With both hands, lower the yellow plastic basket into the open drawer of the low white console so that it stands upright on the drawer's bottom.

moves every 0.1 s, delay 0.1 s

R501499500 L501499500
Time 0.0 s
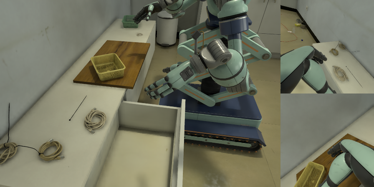C536 R499587557443554438439523576096t515488623i521606624m504606625r487607622e565595634 L514597406439557556555479581096t515512623i521394624m504394625r487393622e606619439

Rt507504501i500503499m500501500
Rt537527501i501509496m500509499r500504499
Rt558557487i503525486m500522495r499513495
Rt550582467i505530479m500539482r497528485
Rt510588453i505530475m500535479r496531480
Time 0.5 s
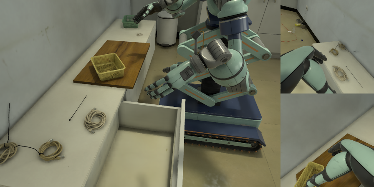C536 R499587557443554438439523576089t552512624i522615620m504617624r487612620e565595634 L514597406439557556555479581096t515512623i521394624m504394625r487393622e606619439

Rt486562464i503516485r496521484
Rm501509491r498511489
Rt488510495i500503496m501503497
Rt492505498m500502498
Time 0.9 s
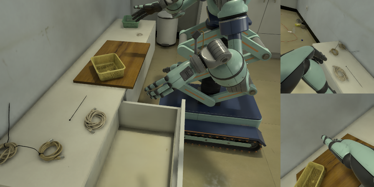C536 R499587557443554438439523576033t563599577i527642599m504651603r483642600e565595634 L514597406439557556555479581096t515512623i521394624m504394625r487393622e606619439

R501502499t495503499 L501502500
R501508499i500501499e501509501 L501509500e496509499
R501516500i500501499e501517501 L501517499e496518498
R501523500e502522501 L501523499e496522499
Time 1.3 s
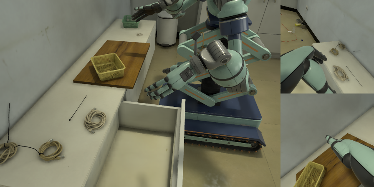C536 R499588557443553438439523576029t556604575i526641600m504653602r483644597e565596634 L514599407439557556555479581096t515512623i521394624m504394625r487393622e606621440

R501524500t500500499i500501498e503522501 L501524500e497522501
R501521500e502521501 L501521500e497521500
R501518500e500519500 L501518500e496519498
R501517499i500501499e499519500 L501517499e496519497
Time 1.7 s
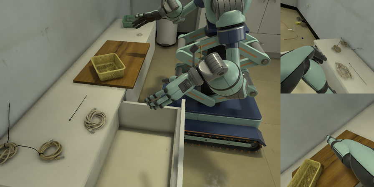C536 R499599557443554438439523576028t555604574i526641601m504653602r483644597e566606635 L514610407439557556555479581096t515512623i521394624m504394625r487393622e606630441

R501514499i500501499e498517500 L501515500e495518495
R501508500e496512500 L501509500e495514494
Ri501502498
Ri501503497
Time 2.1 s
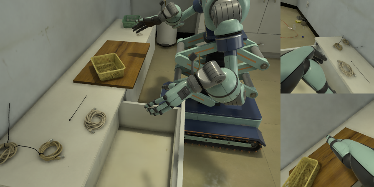C536 R499606557443554438439523576029t556604574i526641600m504653602r483644597e565614634 L514616406439557556555479581096t515512623i521394624m504394625r487393622e606638440

hold
R501501499i500501498
hold
Le503497495
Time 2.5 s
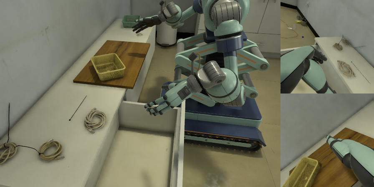C536 R499605557443554438439523576030t556604574i527643597m504653602r483644597e565614634 L514616406439557556555479581096t515512623i521394624m504394625r487393622e606638439

L500499500e513491488
Le520487483
Le522485482
Le521484482
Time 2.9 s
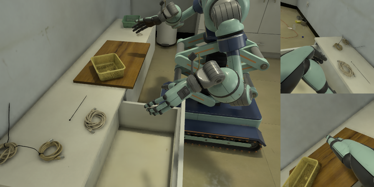C536 R499606557443554438439523576030t556604574i527643597m504653602r483644597e565614634 L514616406439557556555479581096t515512623i521394624m504394625r487393622e612635435

Le519482482
Le518481482
R499498500499500500500 L498500503t500499501i500501501m500502500r500502500e513481482
R490494499491499496500 L488500519500495496500t500495501i500505501m500505500r500505500e495491485
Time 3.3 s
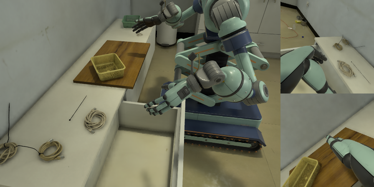C536 R499606557443554438439523576030t556604574i527643597m504653602r483644597e565614634 L514616406439557555555479581096t515512623i521394624m504394625r487393622e623627429

R479490499483497491500 L476500537500490492500t500492501i500508501m500508500r500508500e472502486
R472488500478496488500 L468500548499488491500t500490501i500509501m500510500r500510500e452507483
R469487502476496488500 L466500551499487490500t500490500i500510500m500511500r500511500e436505480
R470489503477497489500 L468500548499487491500t500489500i500510500m500511500r500511500
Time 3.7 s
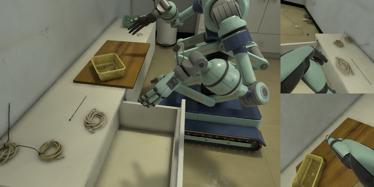C536 R491602556451545425440546566030t556604574i527643597m504653602r483644597e564613635 L504617421439563548543475587086t515504624i521403626m504402625r487402622e615626423

R472491505479497490500 L470499544499488492500t500496500i500501500m500501500r500505500
R474493506481498491500 L474500539500490492500t500498500i500499500m500501500r500501500
R478495505484498492500 L478501532500491493500t500497500i500502500m500502500r500502500
R481497504487498493500 L481501528500493494500m500505500r500503500
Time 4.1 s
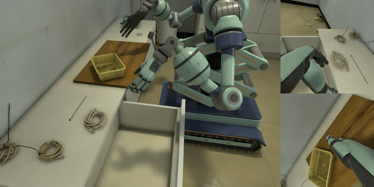C536 R478597557461524411448574543030t556604574i527643597m504653602r483644597e563612633 L490617441441572536522472593072t515496624i521409626m504409625r488411622e585626418

R482498505488498494500 L482501528500494494500i500504500m500505500e448493511
R483499504488499494500 L482500529500495495500t500491500i500504500e449472492
R484500504488499495500 L483500527500495495500t501475497i500513499m500506499r500501500e451451475
R485500504489498495500 L485501523500495495500t500501500i500501500m500501500e454446479
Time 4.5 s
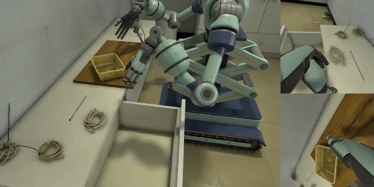C536 R469596559466510407455586525030t556604574i527643597m504653602r483644597e560613630 L481618454443577529510471595062t515491624i521413626m504414625r488413622e563620418

R485500505490499495500 L486502521501495495500m500499500e457452492
R485501504490499495500 L487502521501495495500e460460502
R484502504490499495500 L486502523501495495500e460466511
R482503505489498494500 L484502526501495494500e459470520
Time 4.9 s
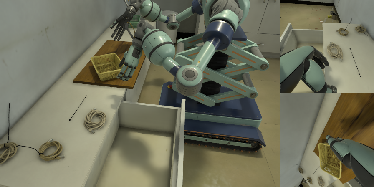C536 R462596561468497405462592509030t556604574i527643597m504653602r483644597e558613627 L474619463446581523499472596060t515490624i521415626m504415625r488414622e544598412

R481505506487498494500 L482503528501494494500e460474526
R481505506487499494500 L481502529500494494500e462478531
R480505506487499493500 L481502530500494494500e465483536
R478508507486498492500 L479504533500493494500e466485542
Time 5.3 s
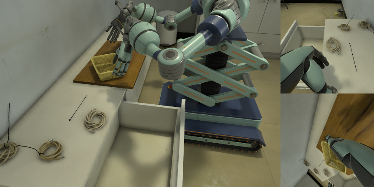C536 R453598564470481406471595490030t556604574i527643597m504653602r483644597e553612622 L466621474452586518487473595062t515492624i521415626m504415625r488414622e528585421

R476511507485498492500 L476506534500492493500e468490549
R477511506485498493500 L475506534500493493500e473495551
R482510502489498494500 L481506530500495495500
R488508499494499496500 L488505522500497498500
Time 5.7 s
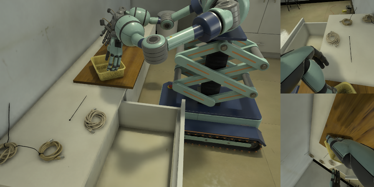C536 R442602567471464412483593467030t556604574i527643597m504653602r483644597e545606613 L455624489459591512473475593062t515492624i521415626m504415625r488414622e515580440

R495503499 L495503512
hold
R503499500500501500500
hold
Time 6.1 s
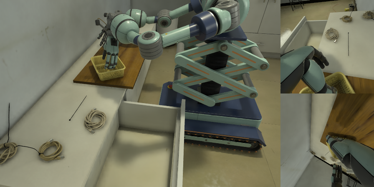C536 R438604567470460413487591462030t556604574i527643597m504653602r483644597e541602610 L452625495461591511469476592062t515492624i521415626m504415625r488414622e512580448

L501499500
hold
R503498499 L502498500
R503497499
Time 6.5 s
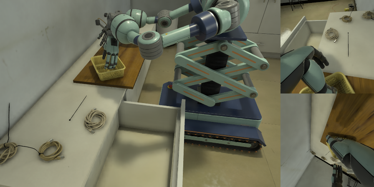C536 R438604567470459414487591462030t556604574i527643597m504653602r483644597e541602610 L452625495461591511470476592062t515492624i521415626m504415625r488414622e512581448

hold
hold
L501500499t500499500
R502501497501500500500 L504508498499501496500t500496500i500503500m500504500r500504500
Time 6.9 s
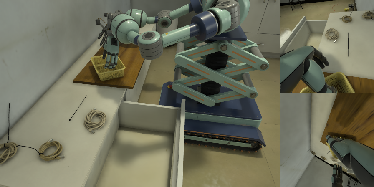C536 R438604567470459414487591462030t556604574i527643597m504653602r483644597e541602610 L452625495461591511470476592062t515492624i521415626m504415625r488414622e512580448

R501505494502500499500 L507518497497502491500t500495500i500504500m500505500r500505500
R500508492503500499500 L505523498496502489500t500495500i500504500m500505500r500505500
R499509491504500499500 L502523499496502490500t500496500i500505500m500505500r500505500
R499510490505500499500 L501522500t500496500i500505500m500505500r500505500e498506515
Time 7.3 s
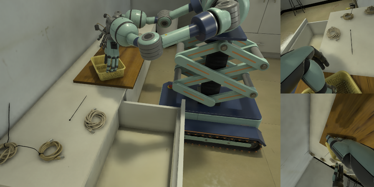C536 R438606565470462413488593464030t556604574i527643597m504653602r483644597e540602609 L454632494471595508469483594054t515487624i521418626m504419625r488418622e512582450

R499509489505500499500 L501521500500501498500t500496500i500505500m500505500r500505500e499506510
R499509489504500498500 L502515500t500496500i500505500m500505500r500505500
R500509490504500498500 L502510500500500500500t500496500i500505500m500505500r500505500
R502507490504500499500 Lt500496500i500506500m500505500r500505500
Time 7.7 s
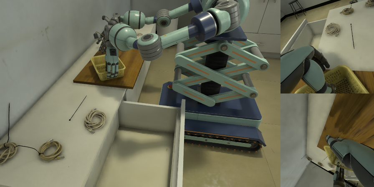C536 R436612560469469410490595470030t556604574i527643597m504653602r483644597e538600606 L454641494477597507470486594043t515483624i521424626m504425625r488424622e511585453

R503506490 Lt500496500i500506500m500505500r500505500
R505504490 L501499500t500496500i500506500m500505500r500505500
R506502490 Lt499496500i500506500m500505500r500505500
R506501491 Lt499496500i500506500m500505500r500505500
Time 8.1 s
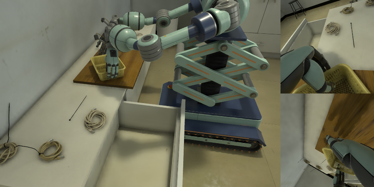C536 R435616556469472409491596474030t556604574i527643597m504653602r483644597e538600603 L454643494476597507470486594032t516478624i521431626m504432625r488431622e512585453

R506500492 Lt500495500i500506500m500505500r500505500
R505499493 Lt500495500i500506500m500505500r500505500
R505499494 Lt500495500i500506500m500505500r500505500
R505499495 Lt500495500i500506500m500505500r500505500
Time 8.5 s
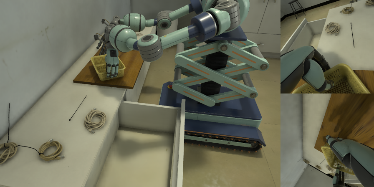C536 R436616552469472409491596474030t556604574i527643597m504653602r483644597e539603602 L454643494476597507470486594020t515473625i521439626m504438625r488437622e512585453

R505499496 Lt500495500i500506500m500505500r500505500
Lt500495500i500507500m500505500r500505500
R503498498r499499501 Lt500495500i500503499m500505500r500505500
Lt500495500i500502499m500505500r500505500
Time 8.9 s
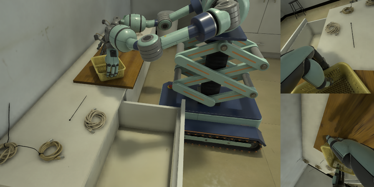C536 R437617550469472409491596474030t556604574i527643597m504653602r483645597e540604602 L454643494476597507470486594008t515467625i521444627m504444625r488443622e512585453

Rr498500501 Lt500495500i500502498m500504500r500504500
Lt500498500i500503499m500500499r500504500
Lt501489496i499512496m500502498r500505500
R503498499r497498502 Lt502480491i498517493m500504497
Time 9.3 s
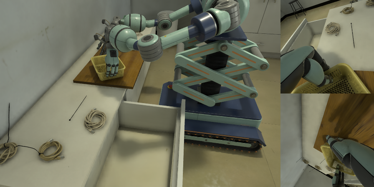C536 R437617551469473409491596475030t556604574i527643597m504653602r484646597e540604602 L454643493476597507470486594002t515464625i521446627m504449625r488449622e512585453

R503494499 L501495501t503473487i498520491m500506497
R503488499 L501490501t503474488i499518492r501505497
R502479499499501500500r497499501 L501483501r501506497
R502473499r497498502 L502478501
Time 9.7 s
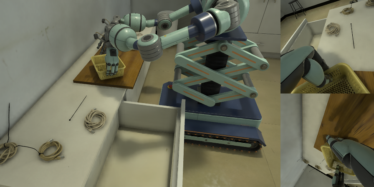C536 R437615551469473409491596475030t556604574i527643597m504653602r483646596e540604603 L454641494476597507470486594000t515462624i520450626m504450624r487451622e512585452

R502473499 L501475500r501504498
R502476500 L501477500
R502484499r498496504 L501486500
R502493499
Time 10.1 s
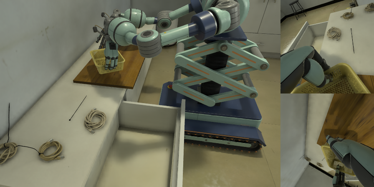C536 R437605551468473409491596475030t556604574i527643597m504653602r482646596e539602604 L454631494476597507470486594000t516462624i522450626m504450624r487452622e510579451

hold
Rr498497503
R503497498r498497504 L502498500
R509495490r499497504 L506496492499501500500
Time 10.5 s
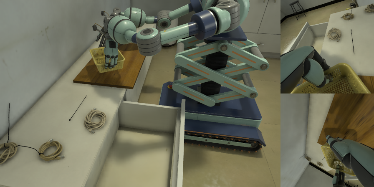C536 R437603551468473409491596475030t556604574i527643597m504653602r482645597e539602605 L454630494476597507470486594000t516462624i522450626m504450624r488452622e510578451

R516493480499499500500 L511494482499502500500
R525491470499498500500e507512497 L516492470500504500500
R532489462499498500500 L520490462500505500500
R535489458499498500500 L521490459500506500500e517491461
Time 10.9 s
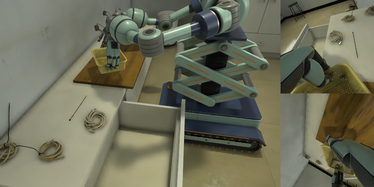C536 R443601543470473408491596475030t556604574i527643597m504653602r483645597e542606605 L458628486476597508473486595000t516462624i522450626m504450624r488452622e513576441

R534489458499497500500r498497503 L520490459500506500500
R534489459499497500500e504507497 L519490460499507500500
R534490458499496501500e503504498 L519491459499507500500
R533491458498495501500 L519492459499507500500t501475489i497516493m501505498r501506497
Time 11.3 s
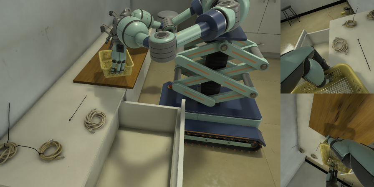C536 R458597525473474407492597475030t556604574i527643597m504653602r483645597e547613604 L467624468477597510483486597000t516462624i522450626m504450624r487451622e523572422

R532492457498494500500 L518493460500507500500
R532492457499493500500 L518494460500507499500
R530493458499493500500 L517494462499507499500
R524495467499494501500m500499502r499496504 L514496470499506500500
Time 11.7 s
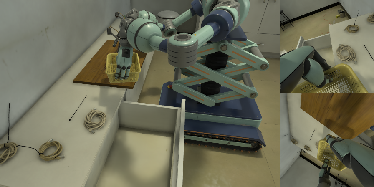C536 R472594507482474405493596474030t556604574i527643597m504654601r482645597e547615599 L475621450478597513494485599000t515462624i524450626m504450624r487451622e538568406

R517496476499496501500m500499502 L510497480499504500500
R509498487499498500500 L506498490499502500500
Rr500497503
R501498499
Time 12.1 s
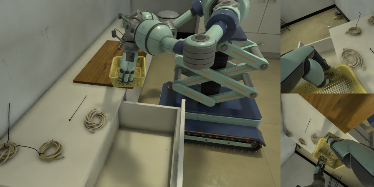C536 R480593496488474404494597475031t556604574i527643597m504655600r481644598e547616594 L479620440479597514501486599000t515462624i524450626m504450624r487451622e548566399

R501498499
R502498497r501497504 L501499500i495517492
R506498490498498500500m500497503 L504499493500501500500
R513498480498496500500r501497503e497498490 L508499484500503500500
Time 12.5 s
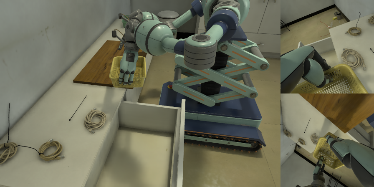C536 R481593495489474404494597475031t556604574i527643597m505655600r482644598e547616594 L479620440480597514501486599000t515462624i523450626m504450624r487451622e548566399

R521497468498493500500m499497504e492491492 L513498474500505501500
R527497460498491501500m499496504r500498502e487484494 L517499468500507501500
R530499458498491501500m499495506e486481493 L520501464500507500500t503474489i497516493m500506497r502507496
R531501457498490500500r501498502e486480490 L521503462500507500500
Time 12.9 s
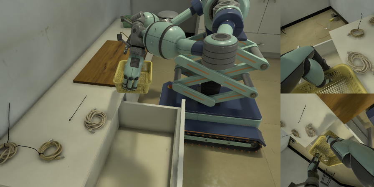C536 R491593481500475403497597475031t556604574i527644596m505656599r482643599e543611592 L485620427481597516510486599000t515462624i522450626m504450624r487451622e561563393

R531505458498490500500m499494507r501500501e487481486 L522507463500507500500
R531510459498491500500i501499502r501500500e490484483 L522512463500506500500
R530515461498493500500m499494507r500501498e492487481 L521520465501505500500
R527521463499494501500i502497503r500502498e494488479 L521529467502504500500r501506497
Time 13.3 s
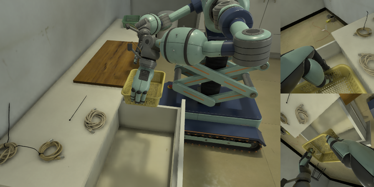C536 R505597464513475404501597475031t556604574i526645595m504654601r483643600e537602588 L494624410482597519519485597000t515463624i522450626m503450624r488451622e580558388

R523527468500496500500m500495506e496490479 L519537472504503500500
R518530473500498500500i502497503r500501499e498494479 L515543478505503499500
R513533477501500500500i502497503r500501499e503504479 L512548484506502499500
R510533481502502499500r500502497 L510550489507500499500
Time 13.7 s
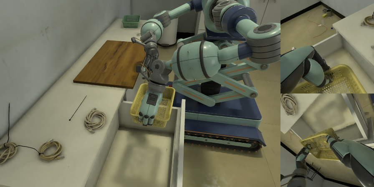C536 R514611451518477404503597477030t556604574i526645595m504652604r483644599e534595580 L502641398485595526524478594000t515463624i522450626m503450624r488451622e590555388

R508533485502503499500i503497504r500501498 L509552493507500499500
R506534487502504500500i503497504m501499501r500502498e514523483 L507553496508500499500
R504535489502505501500m501499500r500501498e514522485 L505553499508499499500
R504535490502505501500m501497502e512516486 L503553502508499498500
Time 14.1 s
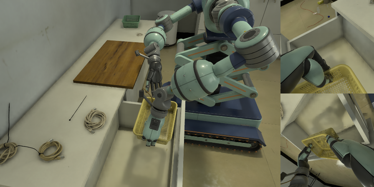C536 R517627445514483402504598483030t556604574i526644596m504653603r483644599e537599573 L505664395487592538524466591000t515463624i522450626m503450624r488450622e584558388

R502534492502506501500e509511487 L502553505508500498500
R502534493502506502500i503496504 L502553507508500499500
R502532493502506502500m501495504 L502551508508499499500
R503529493501505502500i503496504m502495505r499503497 L502546508507499499500
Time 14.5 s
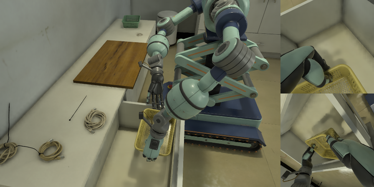C536 R518644443506490401502599490030t556604574i527644596m503653602r483643601e539602568 L506687396489586549523454586000t515462624i522450626m503450624r487450622e571567390

R503526494501505503500m502495505 L502542508506500499500t504474488m501507496
R503523494500504503500m502497504r499503497 L501536508505500499500e471528517
R503518494499503502500m503496504r500502497 L501530508504500499500e477526516
R503514495498502502500 L499524508503500499500
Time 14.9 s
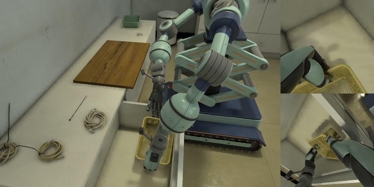C536 R518657441500496400500600496030t556604574i528643597m503654600r482645597e543605563 L507703398490582557522446581000t515462624i522450626m503450624r487450622e560578395

R503509495i501497503 L501519506502500499500
R503504496496501502500m504494507r500501498 L500513506502500500500
R503494502r500501498e508514507 L500507506
R503482508i500497504m504494508r500502497e503514519 L501504505500500499500
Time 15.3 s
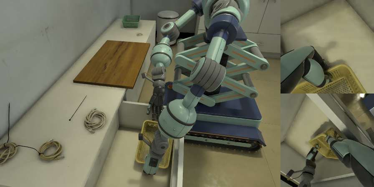C536 R518661440499498400499600498030t556604574i528643597m503654600r483643600e545607560 L506710399490580560522443579000t515462624i522449626m503450624r487450622e557586399

R501469516i499497504m504495506r500503497e500513530 L501501503497500499500
R498460521i499499501m502496505e501513534 L501499500495499500500
R494462521496499500500i499502498m499501499e501510529 L501498500494499501500
R493470518496499500500i499503496m497504496r500502497e498503522 L502500501494500501500i498513494
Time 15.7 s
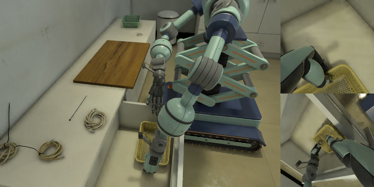C536 R517647448499495400498600495026t556604574i528640600m507648607r483645598e544611571 L506710400491582557521446581000t516463624i522451625m503452623r488453621e555585399

R492473516496499501500m497505495r500501499 L502499502494500501500
R492472516496498501500r500499500 L502499502493500501500
R490468520495497500500 L501498502491500502500
R488462524493496500500e492490525 L501497502489500503500
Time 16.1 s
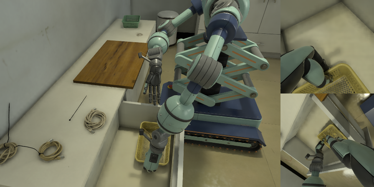C536 R513634455501489401498599489030t556604574i527643597m504653602r483645597e542610580 L507710400490586549523454586000t516463624i521451625m504452623r488453621e554583399

R487457527492496501500e489483528 L501496503487499503500
R485453529492496501500e492485527 L501497504485499503500
R484452528493496500500e497491523 L501497505486500503500
R486455525494497500500e498493518 L502497505488500502500
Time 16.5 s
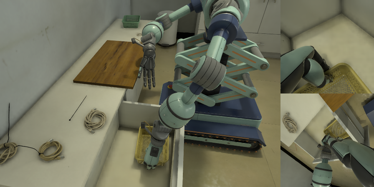C536 R506614468507478403499597477030t556604574i527643597m504653602r483645597e538602593 L507709401486594531524473593000t516463624i521450625m503452623r488453621e557584398

R489463520496498500500 L501498504490500502500
R492474514 L501498503493500502500
R496484507499499501500
L501500500499500500500
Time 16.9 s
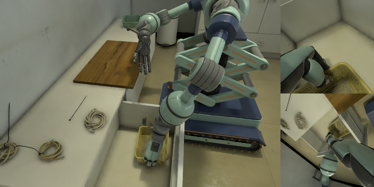C536 R502600475509473404500596473030t556604574i527643597m504653602r483645597e536598600 L507708403483597519525485596000t516462624i521450626m503452623r488453620e556586399

L501500500
R501499500 Lt502474488i498516493r500502499
hold
hold
Li499515494
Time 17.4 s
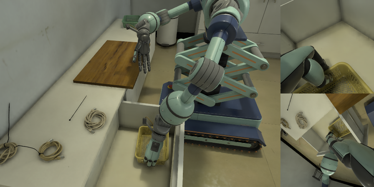C536 R501599476510473404499596472030t556604574i527643597m504653602r483645597e536597600 L507708403483597519525486596000t515462624i520450626m503452623r488453620e556586399

L501500499
hold
L501501500t501474489i496518492
hold
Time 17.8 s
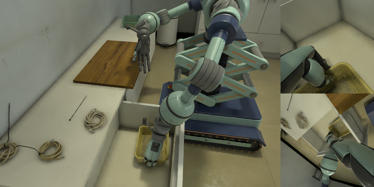C536 R501599476510473404499596472030t556604574i527643597m504653602r483645597e536597600 L507709402483597519525485596000t517463624i524450626m504452623r488454620e556586399

hold
L500499500t501473488i499514494
Lt500480493i500509497m501504498
Lt500494498i501503499m500501499r500501500
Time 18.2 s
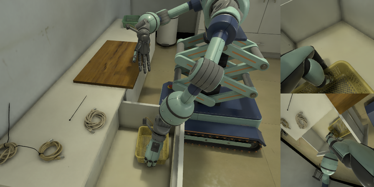C536 R501599476510473404499596472030t556604574i527643597m504653602r483645597e536597600 L507709402483597519525486596000t516463624i518451625m504452623r488454620e556586399

Lt500501500i501500500m500499500r500499500
Li500499500
Lt500500499m500499500r500498500
Lt500500499i501498500m500498500r500498500
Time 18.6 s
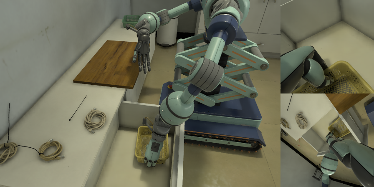C536 R501599476510473404499596472030t556604574i527643597m504653602r483645597e536597600 L507709402483597519525486596000t516466625i519451625m504451623r488453620e556586399

Lt500502499i500492502m500496500r500496500
Lt499505499i500486500m500490501r500491501
Lt499509500i500484498m500487502r500489500
Lt499510500i501483498m500486502r500486501
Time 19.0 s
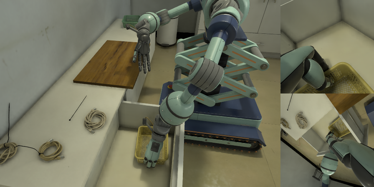C536 R501599476510473404499596472030t556604574i527643597m504653602r483645597e536597600 L507709402483597519525486596011t516470624i520444626m504444623r488447620e556586399

Lt499508501i501488500m500488502r500485501
Lm500492501r500488501
Lt500501500
Lt500498500
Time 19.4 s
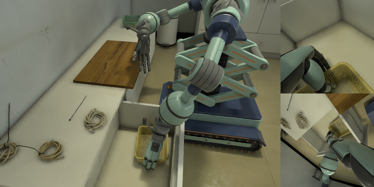C536 R501599476510473404499596472030t556604574i527643597m504653602r483645597e536597600 L507709402483597519525486596034t515479624i521429625m504430625r488430621e556586399

L501497500
L501490500
L500481500
L501469500
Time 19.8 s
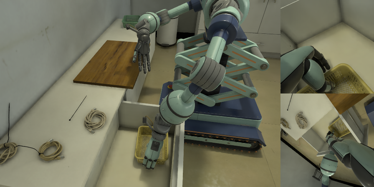C536 R501599476510473404499596472030t556604574i527643597m504653602r483645597e536597600 L507706402483597518525486596033t515477624i521429625m504429626r488429621e557585399

L501458500
L500452500
L501449499
L501449498
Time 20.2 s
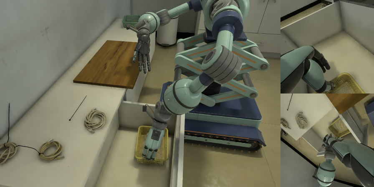C536 R501599476510473404499596472030t556604574i527643597m504653602r483645597e536598600 L507687402483597518525486596033t515477624i521429625m504429626r488429621e564574393

L500449497
L500448497
L501448497
L501450497
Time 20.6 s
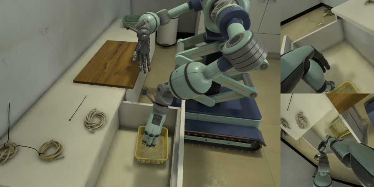C536 R501599476510473404499596472030t556604574i527643597m504653602r483645597e536598600 L506664401483597518524486596033t515477624i521429625m504429626r488429621e577561389

L500453498
L500464498
L501477498
L501489499
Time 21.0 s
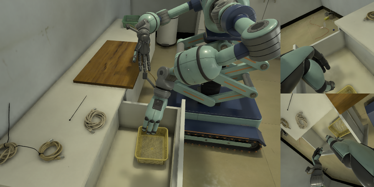C536 R501599476510473404499596472030t556604574i527643597m504653602r483645597e536598600 L506646400483597518524486596033t515477624i521429625m504429626r488429621e587553388

hold
hold
hold
hold
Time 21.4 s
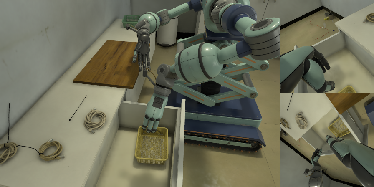C536 R501599476510473404499596472030t556604574i527643597m504653602r483645597e536598600 L506644400483597519524486596033t515477624i521429625m504429626r488429621e589552388

hold
hold
hold
hold
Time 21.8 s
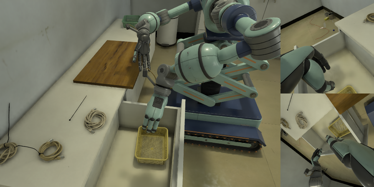C536 R501599476510473404499596472030t556604574i527643597m504653602r483645597e536597600 L506644400483597519524486596033t515477624i521429625m504429626r488429621e589552388

hold
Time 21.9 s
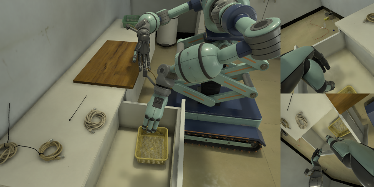C536 R501599476510473404499596472030t556604574i527643597m504653602r483645597e536597600 L506644400483597519524486596033t515477624i521429625m504429626r488429621e589552388

hold
hold
hold
hold
hold
L501499500
done
